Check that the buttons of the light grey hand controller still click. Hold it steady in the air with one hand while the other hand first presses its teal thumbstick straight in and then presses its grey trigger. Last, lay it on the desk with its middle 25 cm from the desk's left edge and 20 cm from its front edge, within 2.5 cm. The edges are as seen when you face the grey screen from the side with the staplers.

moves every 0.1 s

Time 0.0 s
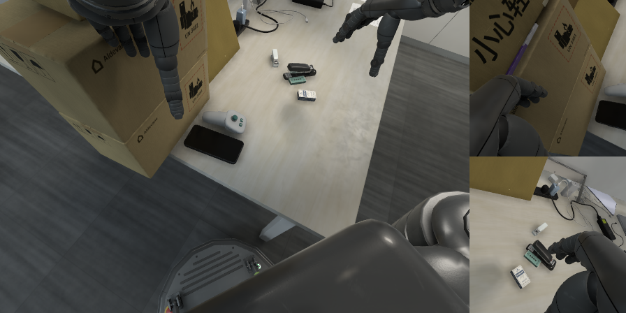C562 R571570352500600500459500591096t515488623i521606624m504606625r487607622l472604602e631544274 L481549303500600500541500409096t515512623i521394624m504394625r487393622l472396602e414501260

R499499499 L499499499
Lt507496501i500497499m500499500
Lt537474501i501491496m500491499r500496499
Lt558443487i503475486m500478495r498487495l497496497
Lt550418467i505470479m500461483r496472485l494491493
Lt510412453i505470475m500465479r496469480l490484486
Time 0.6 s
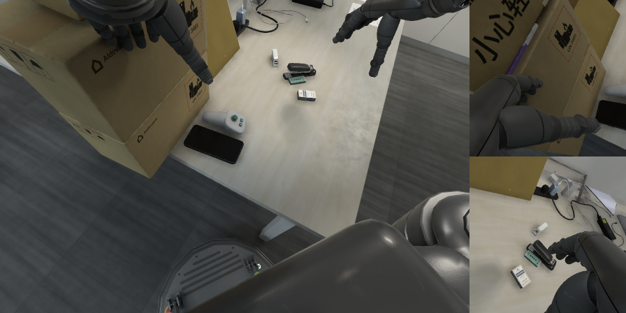C562 R571570352500600500459500591096t515488623i521606624m504606625r487607622l472604602e631544274 L481549303500600500541500409074t574460612i524373613m504370620r486380617l470394601e414501260

Lt485439464i503484485
Lt480469481i501495495m500496497r497492494l494489489
R498499500 Lt489490495i501499499m499501502r497496497l497496495
L496499502t495503506i501510509m499525515r498506503l498500499
Lt491511513i502516513m499580510r500552510l502525513
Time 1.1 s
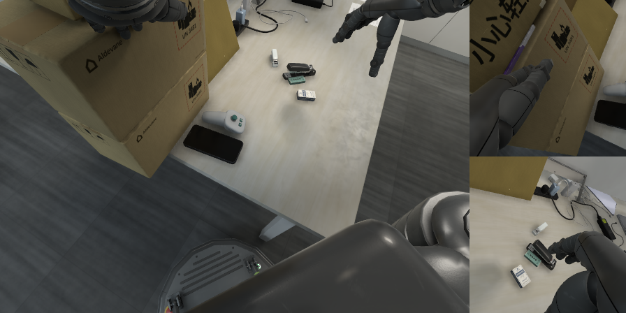C562 R571570352500600500459500591096t515488623i521606624m504606625r487607622l472604602e631544274 L482548303500600500540500408025t559400578i527361602m505359614r487369611l461382591e414501261

Lt483517516i502527519m501602470r502590482l511566506
Lt477517511m501575443r505581446l515579475
R500499499 L500501499t482512507i500513507r503540441l511555453
Lt490505501i500506502r501507469l507517461
L499499499t497502499i500503501m500500493l504501484
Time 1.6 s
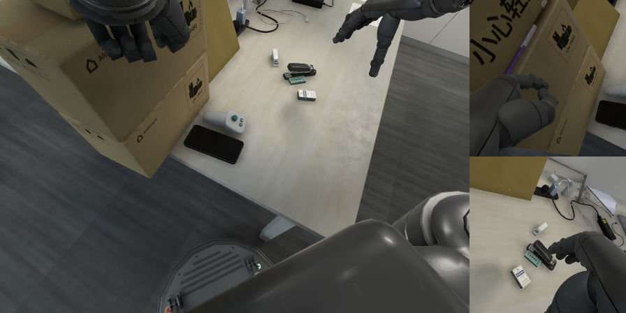C562 R571570352500600500459500591096t515488623i521606624m504606625r487607622l472604602e631544274 L482549303500600500541500409000t533420595i529388621m505461569r490463563l477463561e414501260

Lt500502499m500499495r500499496l502499495
R493501498500502502500t500505501i500495501m500495500r500495500l500497502 Ll500499496
R484507496500505504500
R474514494499508507500r500496500l500497502
R465519493499511511500
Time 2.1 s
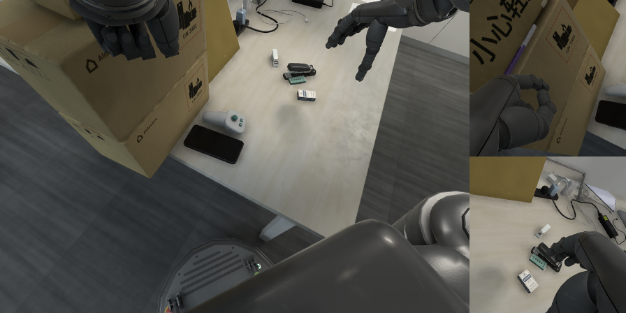C562 R565574350494600499466499594093t515493624i521601625m504602625r488602622l472601604e631544275 L481549303500600500541500409000t533422594i529390621m505460564r490462559l478462555e414501260

R460521492499513513500m500499500
R458523491499514513500
R458523490499514513500
R458523490498514513500
R458523491498513513500
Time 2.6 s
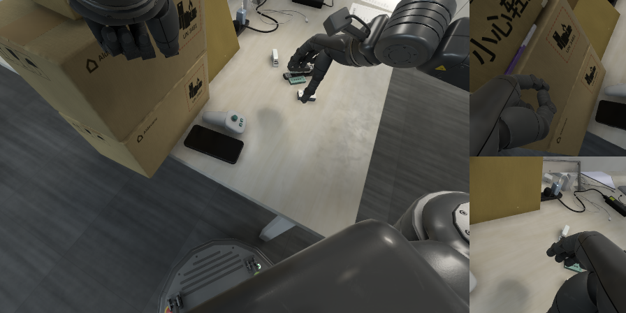C562 R542586346471596501491496599093t515493624i521601625m504601625r488602622l472601604e628546283 L481549303500600500541500409000t533422594i529390621m505460564r490462559l478463554e414501260

R457524491499514513500
R458524490499514513500
R459522490499513513500
R467518492499511510500
R476513494499509507500
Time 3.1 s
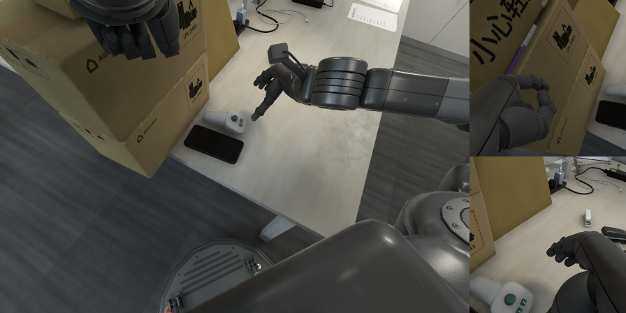C562 R521598342452588508513498599093t515493624i521601625m504601625r488602622l472601604e618557300 L481549303500600500541500409000t533422594i529390621m505460564r490462559l478463554e415501260

R486507496499505505500e490508511
R494502497e496500504
hold
hold
hold
hold
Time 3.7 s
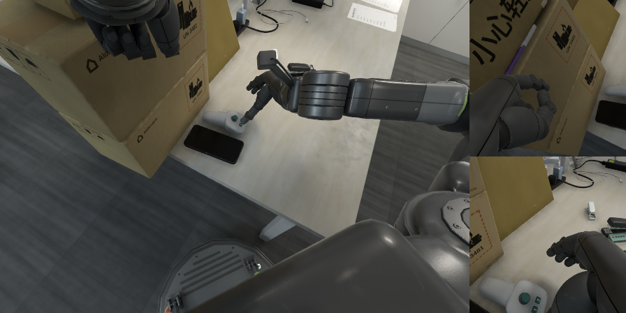C562 R516601341448585510519500598093t515493624i521601625m504601625r488602622l472601604e615559303 L482549303500600500541500409000t533422594i529390621m505460564r490462559l478463554e415501260

hold
R499498499
hold
R499498499
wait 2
R497507499t500505500i500496500m500497500r500497500l500498501
R494517499t500506500i500495500m500495500r500495500l500496502
R491526499501501500500t500506500i500495500m500495500r500495500
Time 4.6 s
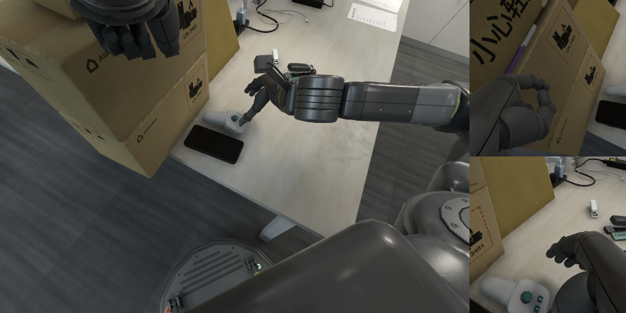C562 R515604341448585510519500598085t515497624i521597625m504598625r488599622l472599605e614561304 L482549303500600500541500409000t533422594i529390621m505460564r490462559l478463554e415501261

R489529499i500496500m500495500r500495500
R489526500t500506500m500499500r500496500l501497501
R489522500t500513501i500493501m500497500
R490518500t500500501i500499500m500498500
R492513500t500496500i500501500
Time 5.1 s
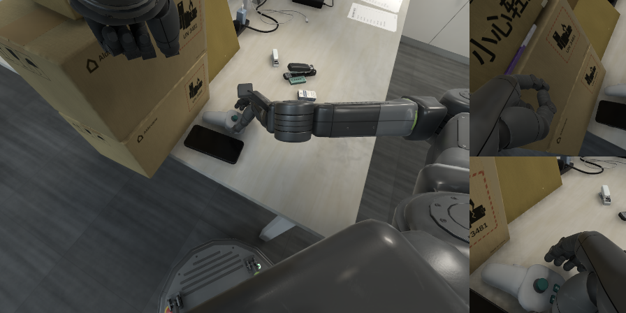C562 R510617342448585511520500598070t515507625i521590626m504593625r488593622l473594607e608570307 L482549303500600500541500409000t533422594i529390621m505460564r490462559l478463554e415501260

R496507500
hold
hold
hold
R499498499500499499500t500504500i500496500m500495500r500495500l500489502
R499497500
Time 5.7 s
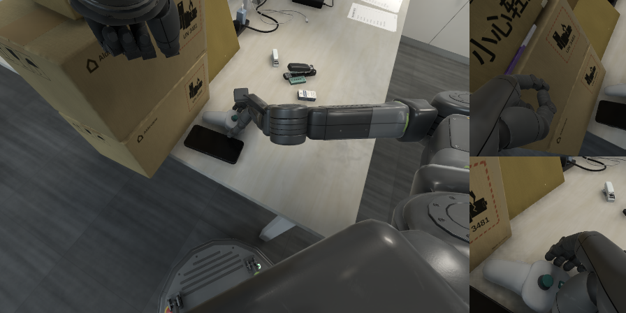C562 R509620342448585511519500598075t515502625i521592626m504592625r488592622l473592608e607571308 L482549303500600500541500409000t533422594i529390621m505460564r490462559l478463554e415501260

Rt500504500i500496500m500495500r500495500l500490501
Rt500504500i500496500m500495500r500495500l500494500
Rt500504500i500496500m500495500r500495500l500494500
Rt500504500i500496500m500495500r500495500l500494500
Rt500504500i500496500m500495500r500495500l500494500
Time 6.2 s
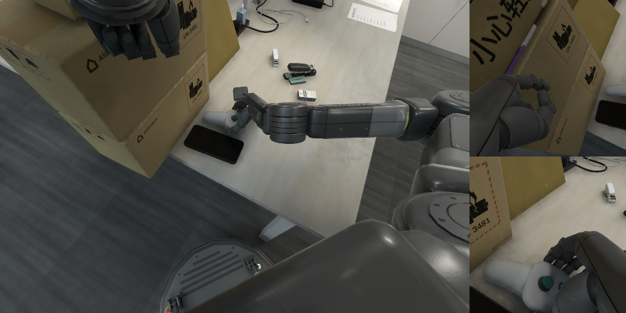C562 R509619342449585510519500598062t515508624i521585626m504583625r488584622l473578609e607571308 L482549303500600500541500409000t533422594i529390621m505460564r490462559l478463554e415501260

Rt500504500i500496500m500495500r500495500l500494500
Rt500499500i500496500m500499500r499500500l500494500
Ri500495500m500501500r500501500l500494500
Ri500495500l500495500
Rt500502500i500500499m500499500l500506500
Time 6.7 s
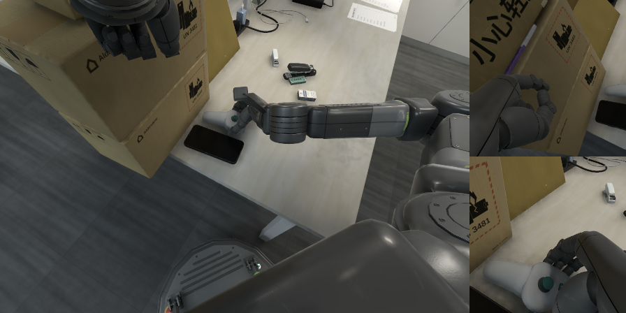C562 R509619342449585510519500598060t515506624i521580626m504582625r487583622l472568609e607571308 L482549303500600500541500409000t533422594i529390621m505460564r490462559l478463554e415501260

Rt501517499i500494499m500495499r500498500l500509500
Rt502532495i500487498m500491498r500496500
Rt503540491i499480497m500489498r500495499 L500499498
Ri499479496r500494499 L503497498500501499500
R500497498t502539490i499476495m500485497l500497500 L506496498499502499500
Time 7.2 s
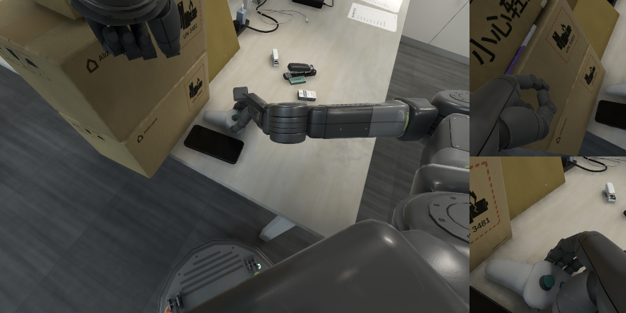C562 R509619342449585510519500598053t516512624i520580625m504580625r487581621l472577609e607571308 L482548303500600500540500408000t533422594i529390621m505460564r490462559l478463554e415501260

R501487496500498501500t502538490 L509495499498503499500
R503476494499496501500 L511494498498504498500
R504466491499493500500m501486497 L514493498498504498500
R505460489499489500500 L516492497498505498500
R506461488499485500500 L518491497497506497500
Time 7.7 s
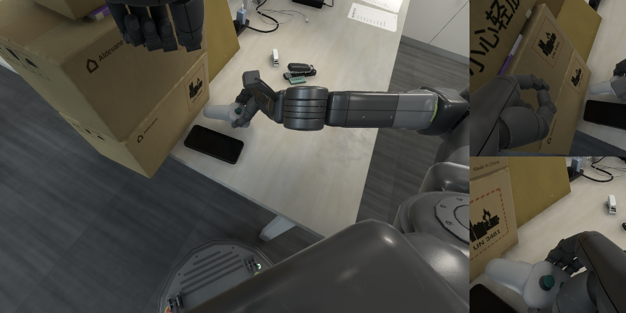C562 R510609339448585505511501599053t516512624i520580625m503580625r487581621l472574609e612563305 L488546303503600496535495406000t533422594i529390621m505460564r490462559l478463554e419501262

R506465487498482499500 L519491497497506497500
R506467487498481499500t500538490 L520491497497506497500
R506468488498481500500 L519491497497506497500
R506469488498481500500 L519492496497506496500
R506469488498481499500 L520492496497506496500
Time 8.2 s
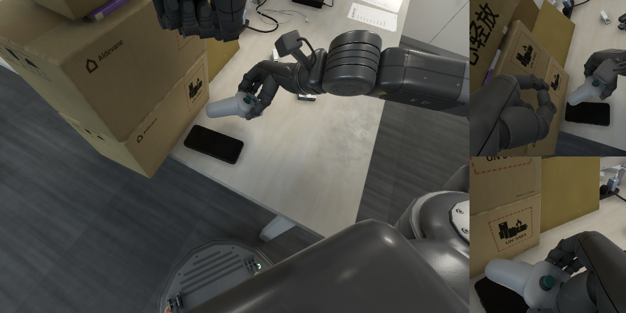C562 R514589332451585483475505597053t515512624i520579625m504580625r487581621l472574609e620553296 L500541301508599489522487403000t533422594i529390621m505460564r490462559l478463554e424501266

R505470487498481499500 L520492495497506497500
R505470488498481500500 L520492495497507497500
R505470487498480500500 L519492495496506497500e513498503
R505469487497480499500 L518493495496506497500e512493499
R504468486497480499500 L516493494497505497500e511489495
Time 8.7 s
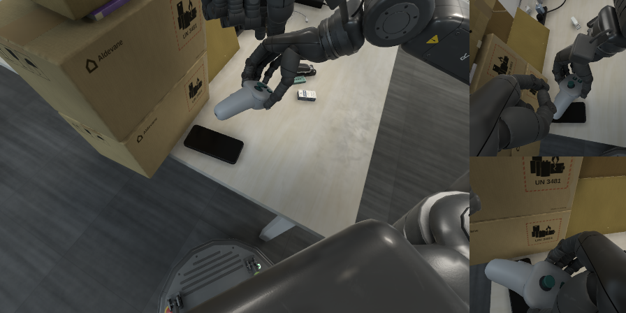C562 R517574325462585464443509581053t515512624i520579625m504580625r487581621l472574609e622550295 L511538299512597481510480403000t533422594i529390621m505460564r490462559l478463554e431500267

R504469486498481500500 L514494494498505497500e510488493
R505470486498481500500 L512495496499504498500e509490494
R505470487498481499500 L510495496499503498500e508493496
R504471488498481499500e489496515 L507496497499502498500e506495497
R503473488498482499500 L504498498499502499500e505495497
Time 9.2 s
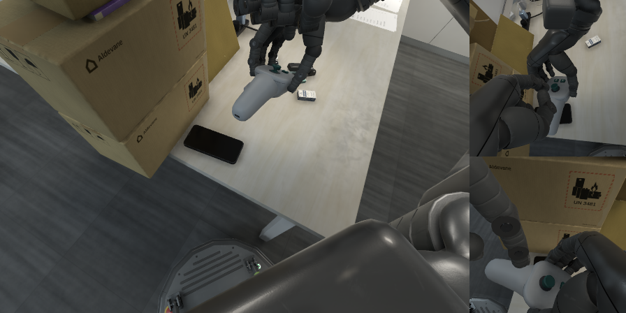C562 R521558318478584450418512556053t515512624i520579625m504580625r487581621l472574609e617549301 L517535297514596477502476403000t533422594i529390621m505460564r490462559l478463554e435495264

R502477490498486500500 L502498498
R502485493499491500500
R501492496
R500496497
R500498498499500500500
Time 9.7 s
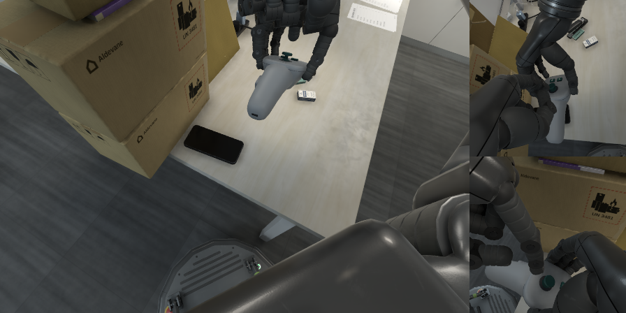C562 R522551315486583446411513543053t515512624i520579625m504580625r487581621l472574609e613547305 L518535297514596477501476403000t533422594i529390621m505460564r490462559l478463554e435494264

hold
R499499499
Rt500539490i501477496
hold
R499499499 L499499498
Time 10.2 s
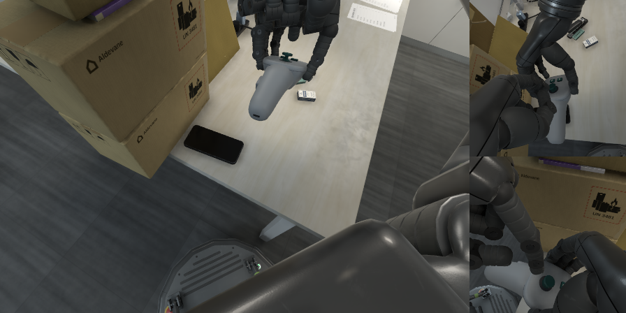C562 R522551315486582445411513543053t514512624i521579625m504580625r487581621l472574609e613547305 L518535297514596477501476403000t533422594i529390621m505460564r490462559l478463554e435495264

R498499499 L499498497
hold
hold
hold
L501504505500499501500e505496497
L503509511e510493496
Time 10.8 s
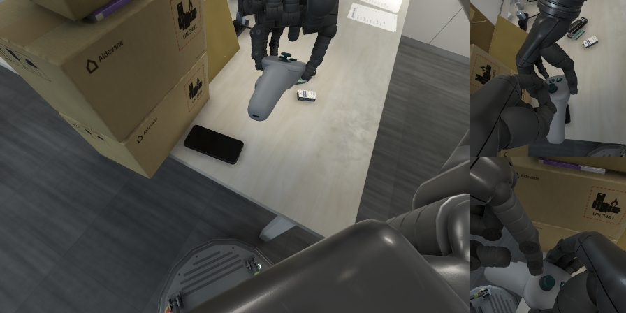C562 R522552315486582445411513543053t514512624i522579625m504580625r487582621l472574609e613548306 L518536298514596476502476403000t533422594i529390621m505460564r490462559l478463554e436494263

L504513511501500501500e511493495
L503513506501500501500e509493495
L500511500e505496497
R499498498t503539490i499477495r501494500 L499508495e500498499
L497507494
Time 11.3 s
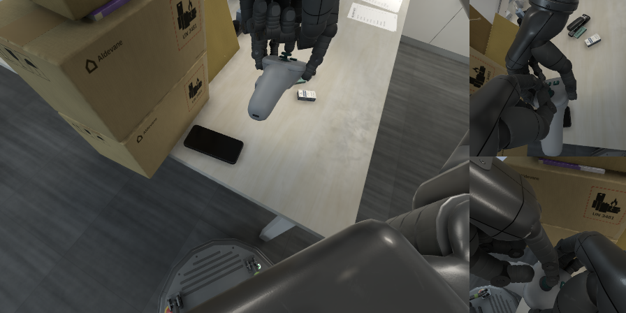C562 R522552315486582445411513543053t514512624i521579625m504580625r487582621l472574609e613548306 L519542301512597477503477403000t533422594i529390621m505460564r490462559l478463554e438491261

L498505494
L499504495
L499502497i499503501
hold
Li498505502
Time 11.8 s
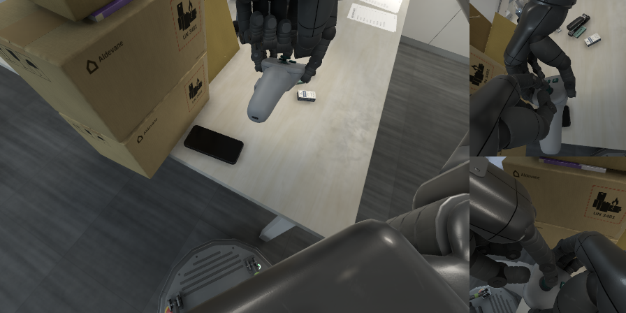C562 R522552315486582445411513543053t514511624i521579625m504580625r488582622l472574609e613548305 L519544300513597478503478403000t533422594i530387620m505460564r490462559l478463554e437491261

Li498505502
L499500498i498506502
L500493503i497506502
L500486506498499499500i498506502
L495486504497498493500
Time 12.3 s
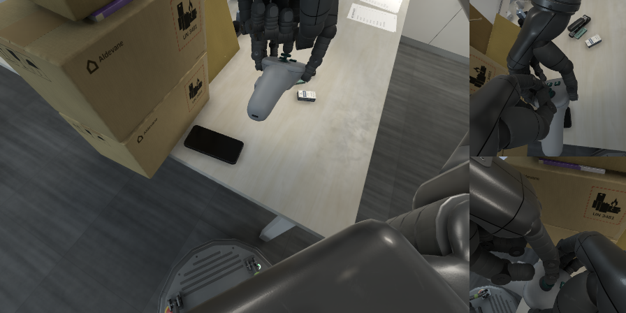C562 R522552315486583445411513543053t514512624i521579625m504580625r488581622l472574609e613548306 L519541302513596477503477403000t533422594i528393622m505460564r490462559l478463554e438491262

Rt504539490 L488490500497496488500i501499500
L484493497496496485500i501497499
L483495495496496484500i501497499
L484497495496495484500
L485499495496495484500e466514494
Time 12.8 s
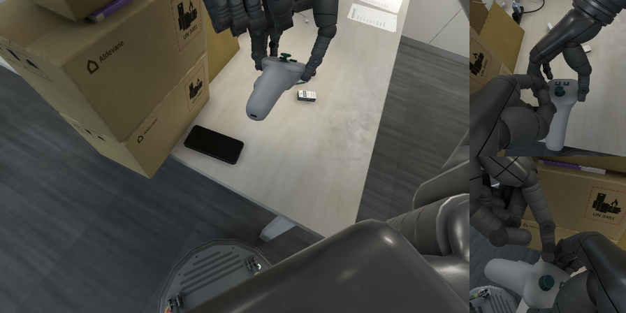C562 R522552315486583445411513543053t516511624i521579625m504580625r488581622l472574609e613548306 L513538301540588473503469405000t533422594i529391621m505460564r490462559l478463554e421497261

L486503494496496484500
L487508494496496484500
L487510494496495484500
L487512493496495484500
L488512493496496484500
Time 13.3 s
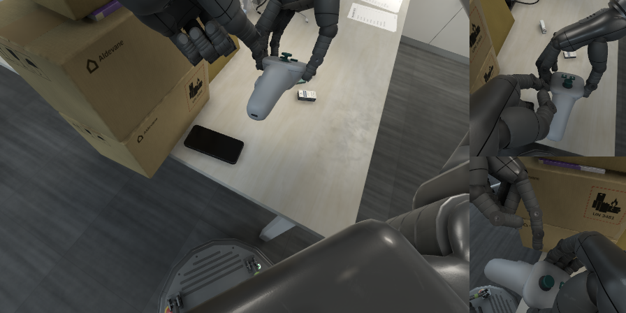C562 R522551315486582445411513543053t516511624i521579625m504580625r488581622l472574609e614548305 L507541298566570472501462408000t533422594i529391621m505460564r490462559l478463554e403508257

L489513493496496484500
L492513493496496485500
L496514492497496486500
L502512491498497489500
L506510491498498493500
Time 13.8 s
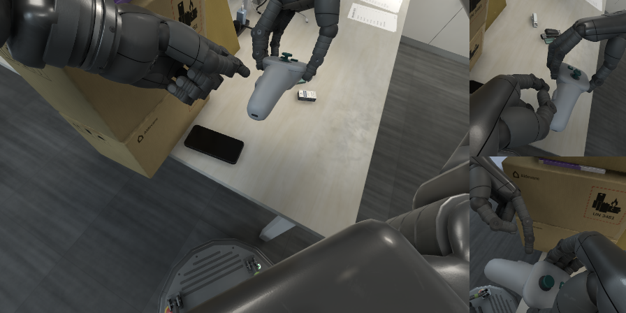C562 R522551315486582445411513543053t516511624i521579625m504580625r488581622l472574609e614548305 L506548295584548473496456410000t533422594i529391621m505460564r490462559l478463554e392521254

L504505495499499496500e500499499
Le500499499
L499499499
hold
hold
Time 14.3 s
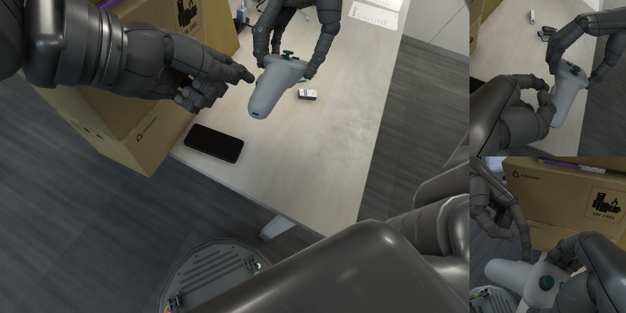C562 R523551314486582445411513543053t516511624i521579625m504580625r488581622l472574609e614547305 L507549293586544474495455411000t533422594i529391621m505460564r490462559l478463554e392520253

Rt501539490 L500499498
hold
L500500498
L500500499
L500499499
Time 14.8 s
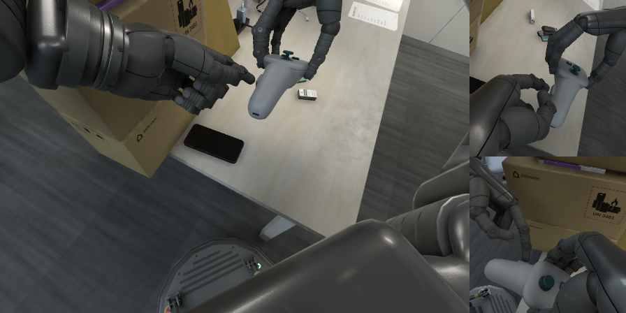C562 R522551314486582445411513543053t516511624i521579625m504580625r488581622l472574609e614547305 L507549293586545473495455411000t533422594i529391621m505460564r490462559l478463554e392520253

hold
hold
L503497496500501501500
L507495494499501501500
L509494493
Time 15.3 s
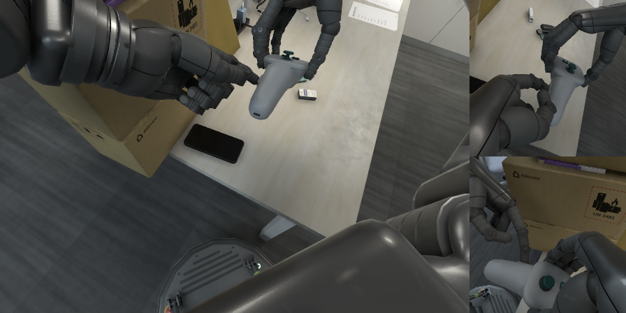C562 R523551314486582445411513543053t515511624i521579625m504580625r488581622l472574609e614547305 L509548292585545472495454411000t533422594i528389621m505460564r490462559l478463554e393519254

L509495492
L509496492
L508496492
Rt506541490i499480496 L506497494i503505502
hold
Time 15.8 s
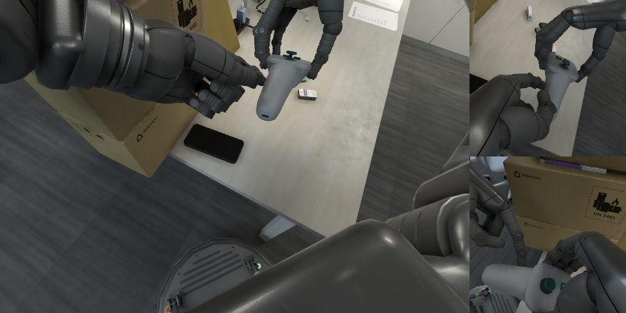C562 R523551314486582445410513542053t510509624i521576625m504578625r488581622l472574609e614547305 L512547290585546473497454411000t533422594i526384619m505460564r490462559l478463554e395515255

Rt509542490i499482496m500488497r499495499
Li504507503
Rt510542490 L501499497i504508503
L495501501i505509504
L487502505i505510504
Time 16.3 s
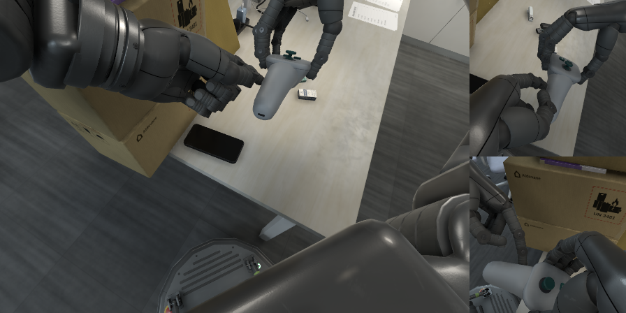C562 R523551314486582445410513542053t515510624i521577625m504578625r487580621l472574609e614547305 L510547291585546473497454411000t533422594i529387620m505460564r490462559l478463554e394516254

L477498506i504510504
R499500499 L470491505i502509503
R505506501501505500500i499478496r500495500 L466486503i500503501
R512513504501509500500 L468483499i498497499e484508481
R520520507502514500500t501540490 L476485498i498495498e488505485
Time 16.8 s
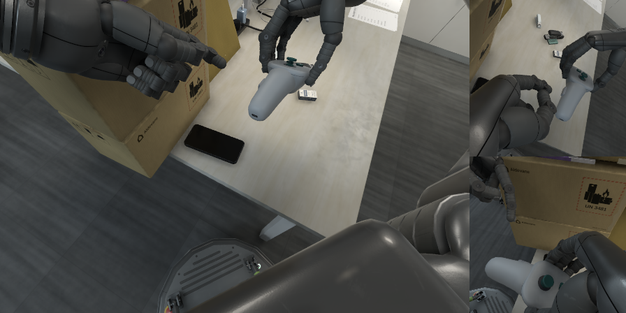C562 R526555316481583447415513551053t519511624i520579625m504578625r487579622l472574609e618548301 L495542293585545473495455411000t533422594i530394623m505460564r490462559l478463554e386524247

R524526509502517500500 L484489498i498495498e492502489
R526530510502518500500 L491496499
R525529511502519500500t499540490i500477495r501495499
R525529511502519500500
R524529510502519501500
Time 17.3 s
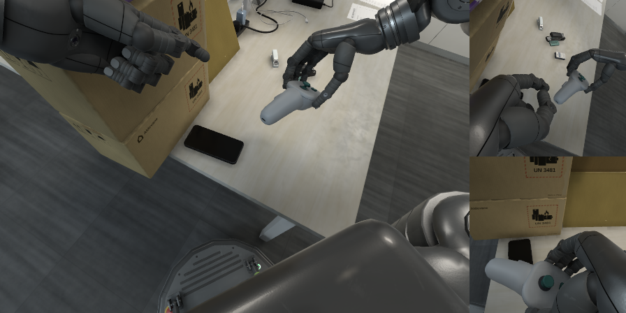C562 R539572323464584460437510577053t518511624i520579625m504579625r487579621l472574609e630545278 L491541294585545472495455411000t533422594i529390621m505460564r490462559l478463554e383525244

R525529510502519501500
R525529510503519500500t499540490
R525529510503519500500
R524529510502519500500e502491475
R524530511502519500500e501492480
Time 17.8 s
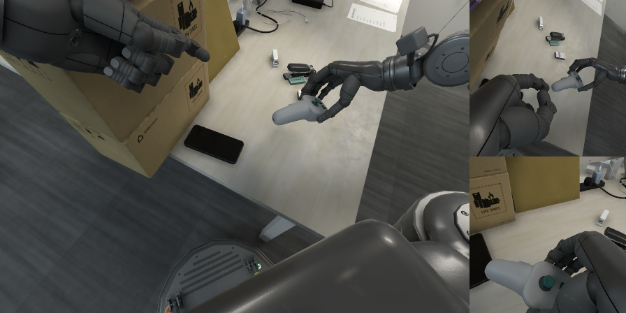C562 R552589330452585479468506595053t516511624i520579625m504579625r487580621l472574609e634539259 L491541294585545472495455411000t533422594i529390621m505460564r490462559l478463554e383525244

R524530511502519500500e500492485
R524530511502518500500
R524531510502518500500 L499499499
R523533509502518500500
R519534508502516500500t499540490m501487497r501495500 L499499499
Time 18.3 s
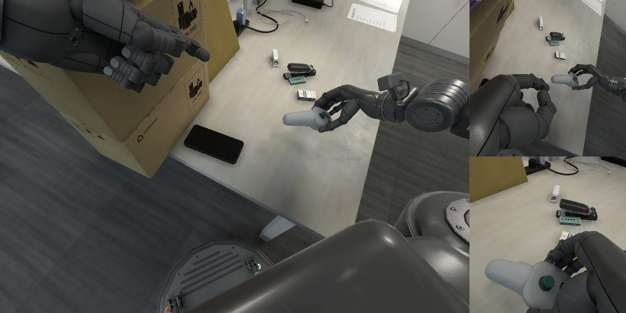C562 R565607337448585498502503600053t516511624i520579625m504579625r487580621l472574609e634535255 L491541294585545472495455411000t533422594i529390621m505460564r490462559l478463554e383525244

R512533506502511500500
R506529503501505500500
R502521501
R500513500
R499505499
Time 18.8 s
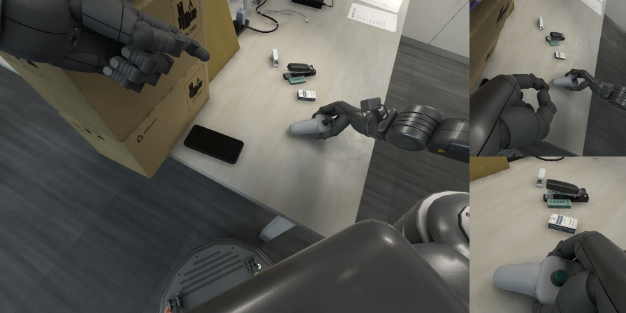C562 R567620338448585503508502600019t513533621i520565623m505570623r488577622l472574609e634543258 L491540294585545472495455411000t533422594i529390621m505460564r490462559l478463554e383525244

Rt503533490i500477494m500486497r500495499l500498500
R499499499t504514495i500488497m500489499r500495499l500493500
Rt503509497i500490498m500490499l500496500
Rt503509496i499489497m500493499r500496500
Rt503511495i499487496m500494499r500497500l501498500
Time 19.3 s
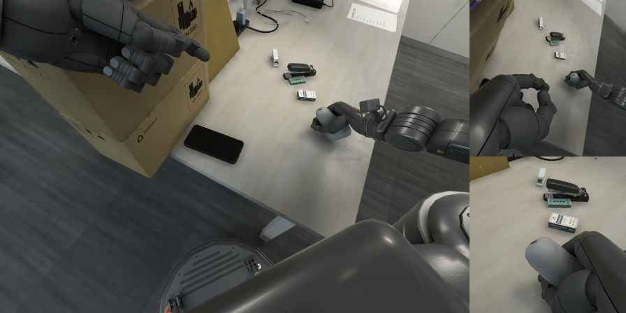C562 R567620338448585503508502600000t515549617i521556622m505556622r488571621l472570609e634543258 L491540294585545472495455411000t533422594i529390621m505460564r490462559l478463554e383525244

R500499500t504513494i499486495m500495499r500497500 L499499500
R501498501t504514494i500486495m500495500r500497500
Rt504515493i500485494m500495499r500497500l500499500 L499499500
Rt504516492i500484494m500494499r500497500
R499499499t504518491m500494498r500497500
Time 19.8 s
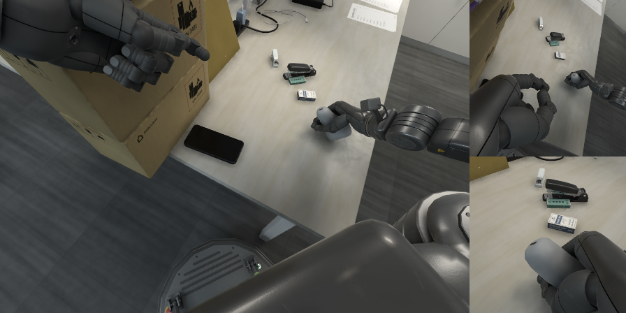C562 R567620338448585503508502600000t515548618i521554624m504552623r488566621l473568609e634543258 L491540294585545472495455411000t533422594i529390621m505460564r490462559l478463554e383525244

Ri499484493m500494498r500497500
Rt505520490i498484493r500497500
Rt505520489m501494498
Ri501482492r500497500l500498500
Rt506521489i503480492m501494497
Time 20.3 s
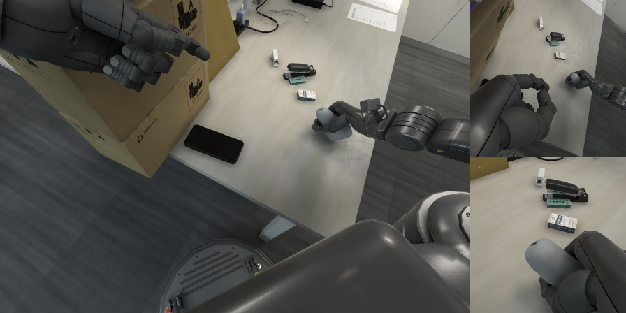C562 R567620338448585503508502600000t514548619i517555624m505552624r488561621l472567609e634543258 L491540294585545472495455411000t533422594i529390621m505460564r490462559l478463554e383525244

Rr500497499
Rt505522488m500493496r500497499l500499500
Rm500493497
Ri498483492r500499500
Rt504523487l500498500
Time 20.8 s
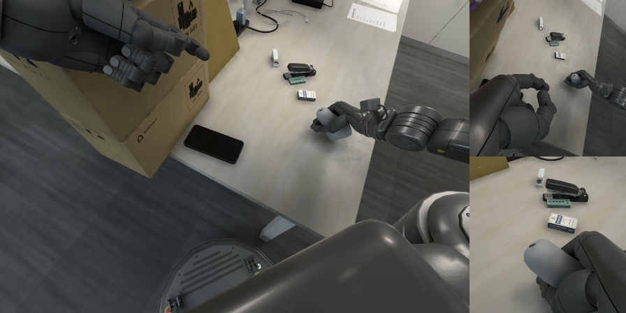C562 R567620338448585503508502600000t514547619i519553625m504550623r488558620l472566609e634543258 L491540294585545472495455411000t533422594i529390621m505460564r490462559l478463554e383525244

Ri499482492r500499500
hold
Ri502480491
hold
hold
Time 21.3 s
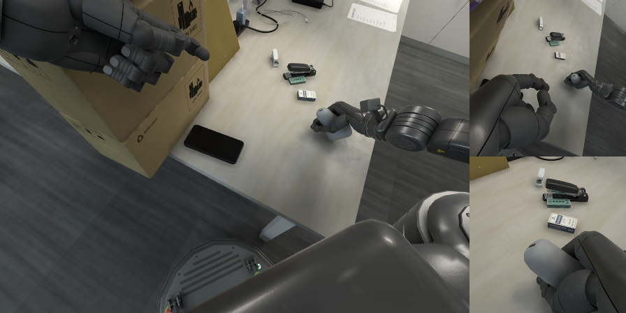C562 R567620338448585503508502600000t515548619i521553625m504550623r488558620l472565609e634543258 L491540294585545472495455411000t533422594i529390621m505460564r490462559l478463554e383525244

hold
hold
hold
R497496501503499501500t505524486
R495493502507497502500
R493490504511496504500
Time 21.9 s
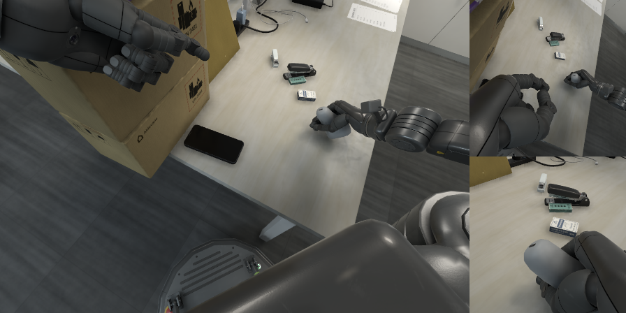C562 R566619339446584506506497600000t515548619i521553625m504550623r488558620l472565609e634544257 L491540294585545472495455411000t533422594i529390621m505460564r490462559l478463554e383525244

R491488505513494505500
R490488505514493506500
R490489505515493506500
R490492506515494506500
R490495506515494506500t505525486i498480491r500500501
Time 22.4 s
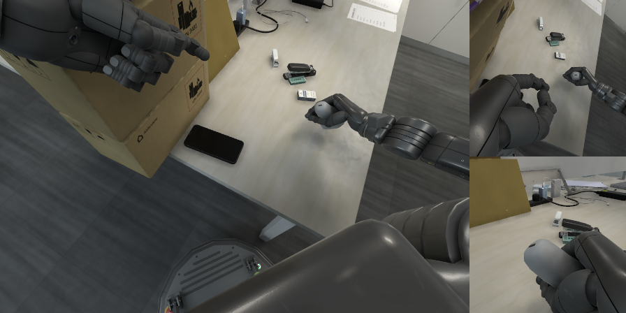C562 R561613343436574520497472596000t515548619i521553625m504550623r488558620l472565609e635556251 L491540294585545472495455411000t533422594i529390621m505460564r490462559l478463554e383525244

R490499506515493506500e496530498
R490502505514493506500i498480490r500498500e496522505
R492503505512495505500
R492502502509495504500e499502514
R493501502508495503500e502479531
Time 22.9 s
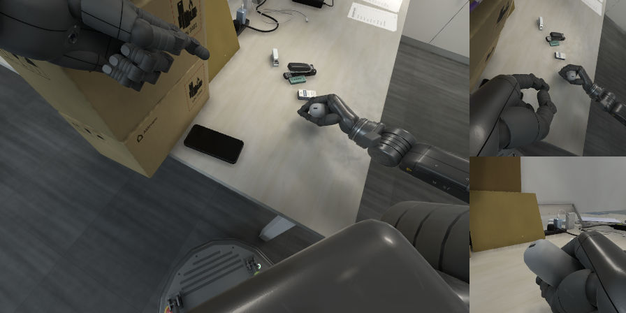C562 R557614345427562528491451587000t515547619i521552624m504550623r488557621l472565609e633566253 L491540294585545472495454411000t533422594i529390621m505460564r490462559l478463554e383525244

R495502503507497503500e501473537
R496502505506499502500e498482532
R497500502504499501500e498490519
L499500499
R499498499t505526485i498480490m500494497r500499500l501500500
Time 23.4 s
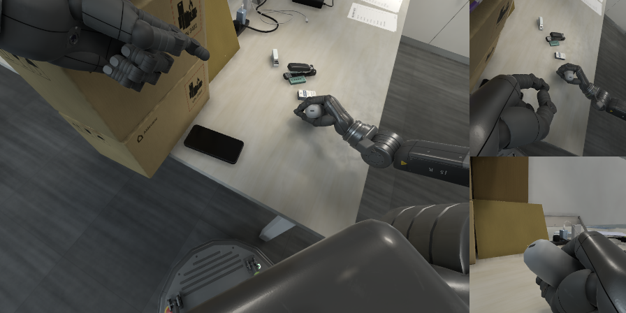C562 R554615347423556530489442581000t515548619i521552624m504550623r488557621l472565609e633557266 L491540294585545472495454411000t533422594i529390621m505460564r490462559l478463554e383525244

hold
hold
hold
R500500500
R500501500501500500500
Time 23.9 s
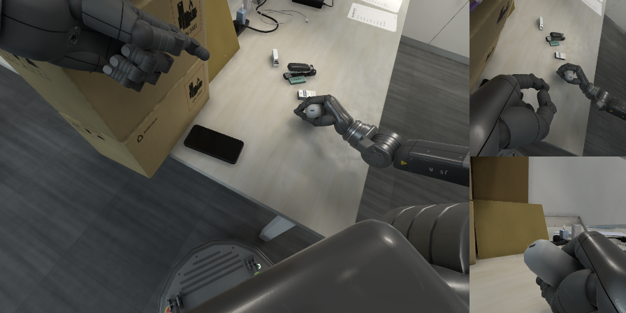C562 R554615347423556530489442581000t514548619i521552624m504549623r488557621l473565609e633557266 L491540294585545472495455411000t533422594i529390621m505460564r490462559l478463554e383525244

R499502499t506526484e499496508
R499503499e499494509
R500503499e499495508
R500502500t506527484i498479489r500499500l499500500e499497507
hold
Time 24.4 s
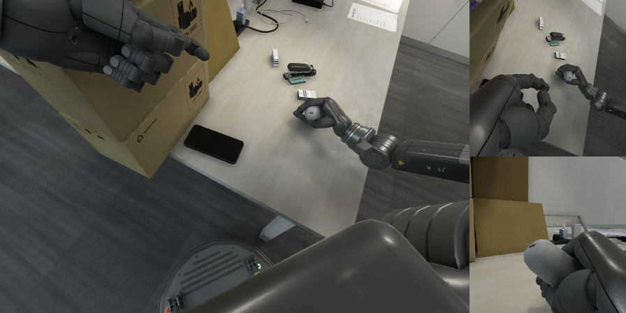C562 R555617347423556531490441580000t514548619i521552624m504549623r488557621l473565609e632555270 L491540294585545472495454411000t533422594i529390621m505460564r490462559l478463554e383525244

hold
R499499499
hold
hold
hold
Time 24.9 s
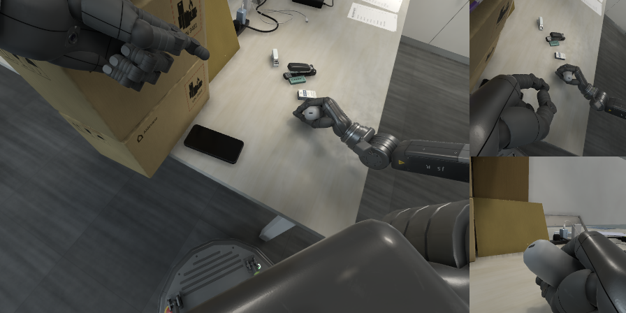C562 R554617347423556531489441580000t514548619i522552624m504549623r488557621l472566609e632555271 L491540294585545472495455411000t533422594i529390621m505460564r490462559l478463554e383525244

Rt506524486i498482491m501495497l501499500
Rt502510495i499492497m500498499
Rt500499500i501500500m500501500r500501500l500501500
Rt500499500i501500500
Rt500499500i500501500m500502500r500502500l499503500
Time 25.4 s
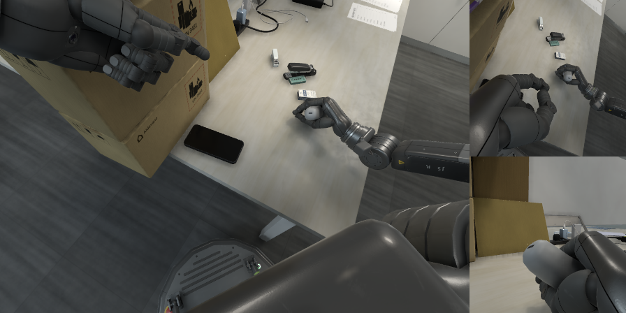C562 R554617347423556531489441580000t514546619i522554625m504550624r488557621l472567609e632555271 L491540294585545472495455411000t533422594i529390621m505460564r490462559l478463554e383525244

Rt500499500i499501499m500503500r500503500l500503500
Rt500495501i500504499m500505500r500505500l500505500
Rt500483504i500513500m500515502r500510500l500509500
Rt500471504i499519500m500519501r500510500l500513500
Rt501463503i499520501m500521501r500514501l501516500
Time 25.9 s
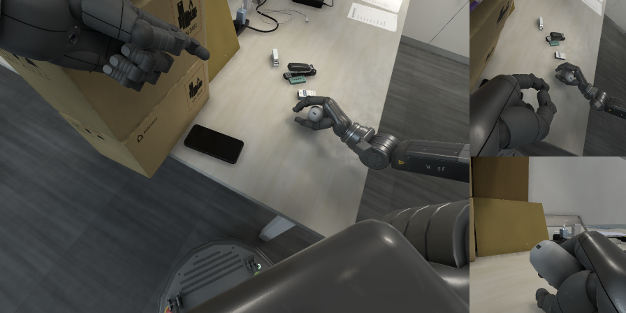C562 R554617347423556531489441580021t514530623i522566625m503565625r488567621l472577609e632555271 L491540294585545472495454411000t533422594i529390621m505460564r490462559l478463554e383525244

Rt501472501i499518501m500516501r500517501l501515499
Rt501476499i500517501m500518501r500516501l501512497
Rt501482498i500516500m500518500r500519500l500511496
Rt501486499r500512499
Rt502490499l499505498
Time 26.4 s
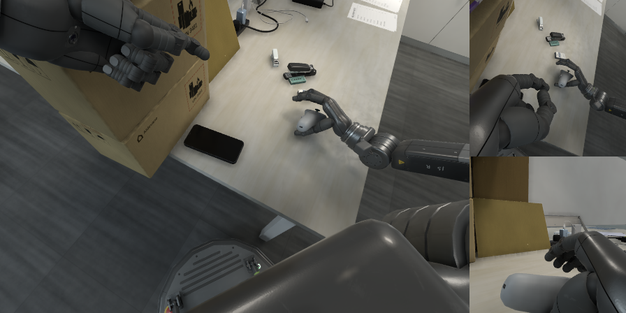C562 R554617347423556531490441580084t517494623i521593626m503593626r488593622l473597606e632555271 L491540294585545472495455411000t533422594i529390621m505460564r490462559l478463554e383525244

Rt499494499l500501500
Rt497496499l500498501
Rt496497499
Rt495498499
R500501499t494499499
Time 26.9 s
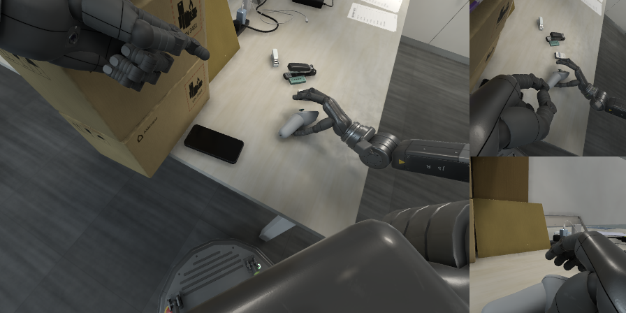C562 R554617347423556531490441580087t518492624i521594625m503594625r488595621l472596607e632555271 L491540294585545472495455411000t533422594i529390621m505460564r490462559l478463554e383525244

Rt494500500
Rt494501500
Rt493502500
hold
Rt493502500
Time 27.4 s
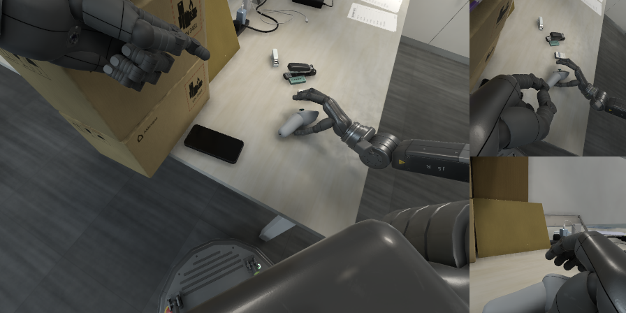C562 R554617347423556531490442580085t517495624i521594625m503594625r488595621l472596607e632555271 L491540294585545472495455411000t533422594i529390621m505460564r490462559l478463554e383525244

hold
hold
Rt494500499
Rt494500499
hold
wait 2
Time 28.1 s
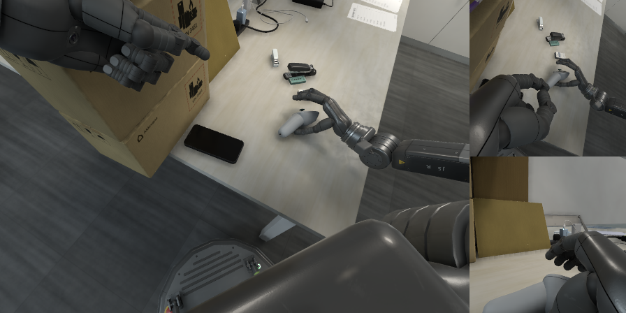C562 R554617347423556531490442580082t514497624i521594625m503594625r488595621l472596607e632555271 L491540294585545472495455411000t533422594i529390621m505460564r490462559l478463554e383525244

R502498496
R505496493t496499500e503497491
R507494489
R508493486t500499500e503490488 Le500499501
R509495483t504502500e502487490
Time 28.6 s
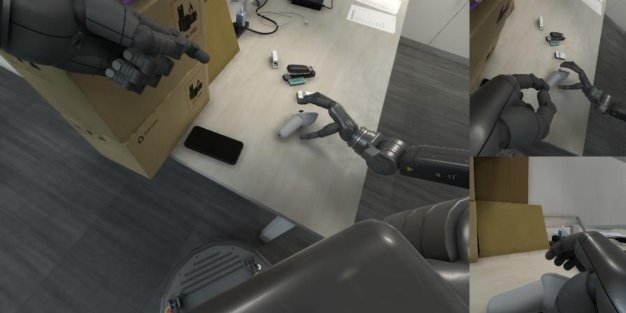C561 R557616344423556531489441580083t510496624i521594625m503594625r488595621l472596607e633554266 L491541295585545472495454411000t533422594i529390621m505460564r490462559l478463554e383526245

R509496484t504503500e502488490
R505498491e501494494
R501497497
Rt501500500
hold
R499500499
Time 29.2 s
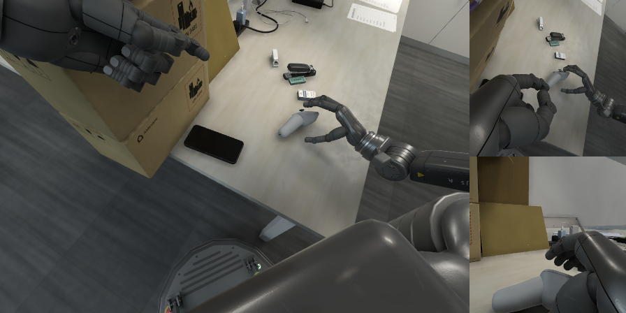C562 R560614339423556531489441580080t515499624i521594625m503595625r488595621l472596607e634550263 L491540294585545472495455411000t533422594i529390621m505460564r490462559l478463554e383526244

R498501498
R498503496e499499505
R499503493e499496505
R501502492e500495501
R503500493e500496499
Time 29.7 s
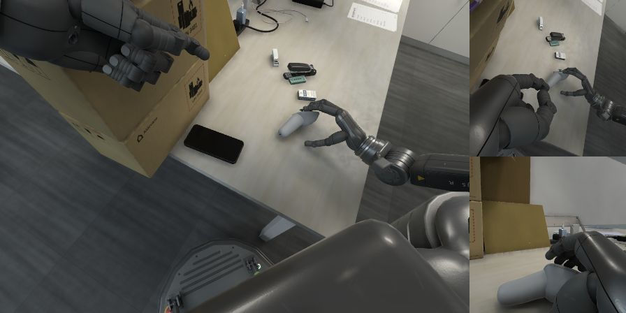C562 R560616336423556531489441580080t515499624i521594625m503595625r488595621l472596607e634549264 L491540294585545472495454411000t533422594i529390621m505460564r490462559l478463554e383526244

R504499493e500495499
R504499492e500494499
R503499492e500494499
R503499493
R504499493
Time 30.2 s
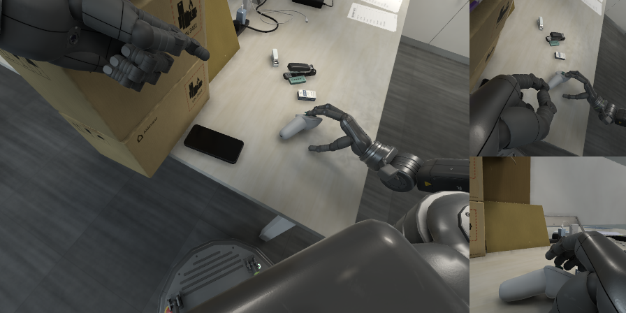C562 R562616333423556531489441580080t515499624i521594625m503595625r488595621l472596607e634546263 L491540294585545472495454411000t533422594i529390621m505460564r490462559l478463554e383526244

R504499493
R504499493
R504499493
R503499493
hold
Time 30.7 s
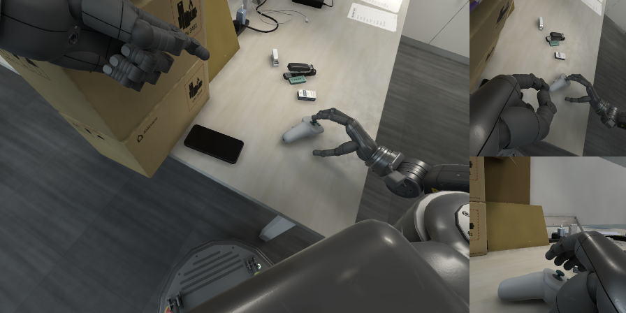C562 R565616329423556531489441580080t515499624i521594625m503595625r488595621l472596607e634544260 L491540294585545472495455411000t533422594i529390621m505460564r490462559l478463554e383526244

R500499498
hold
hold
R501491497t500498500i500502500m501502500r500503500l500502499
R504481494t500492500i500508500m501508500r500508500l500506497
R506472490t500489499i500508500m500511500r500509500l500508496
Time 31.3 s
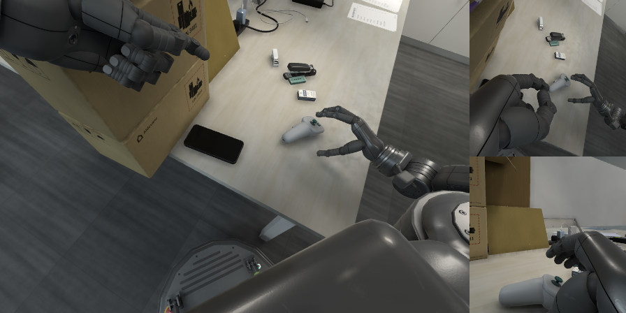C562 R566611327423556531489441580092t515494624i521601626m504600625r487600622l472599605e634542256 L491540294585545472495455411000t533422594i529390621m505460564r490462559l478463554e383526244

R507467487i500506499m500509500
R509463485i500504499r500505500
R509463485e493471467
R507470487
R505478491
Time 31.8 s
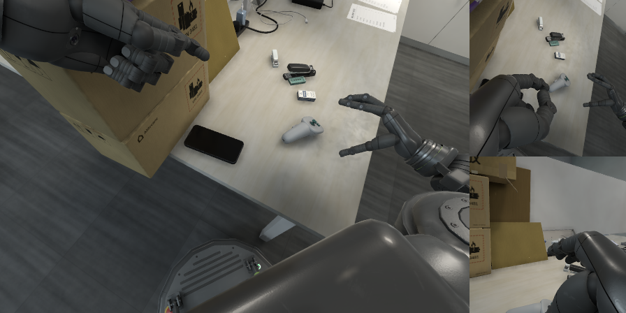C562 R571594321423556531489441580096t515488623i521605625m504606625r487607621l472604602e632528240 L491541294585545472495455411000t533422594i529390621m505460564r490462559l478463554e383526245

R502489496
hold
R499499500
hold
hold
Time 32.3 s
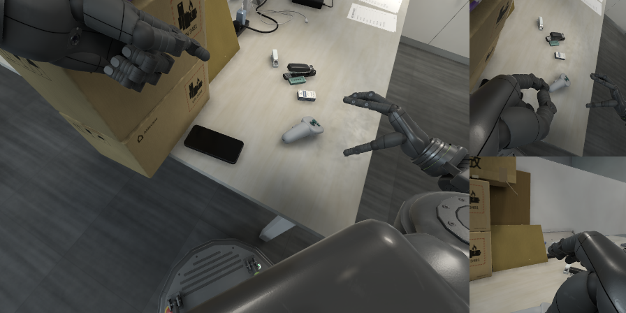C562 R571592320423556531489441580096t515488623i521605624m504606625r487607621l472604602e630526238 L491541294585545472495455411000t533422594i529390621m505460564r490462559l478463554e383526245

hold
hold
hold
hold
hold
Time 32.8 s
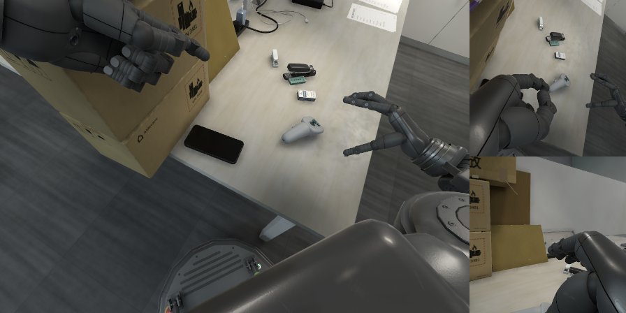C562 R571592320423556531489441580096t515488623i521605624m504606625r487607621l472604602e630526238 L491541294585545472495455411000t533422594i529390621m505460564r490462559l478463554e383526245

done
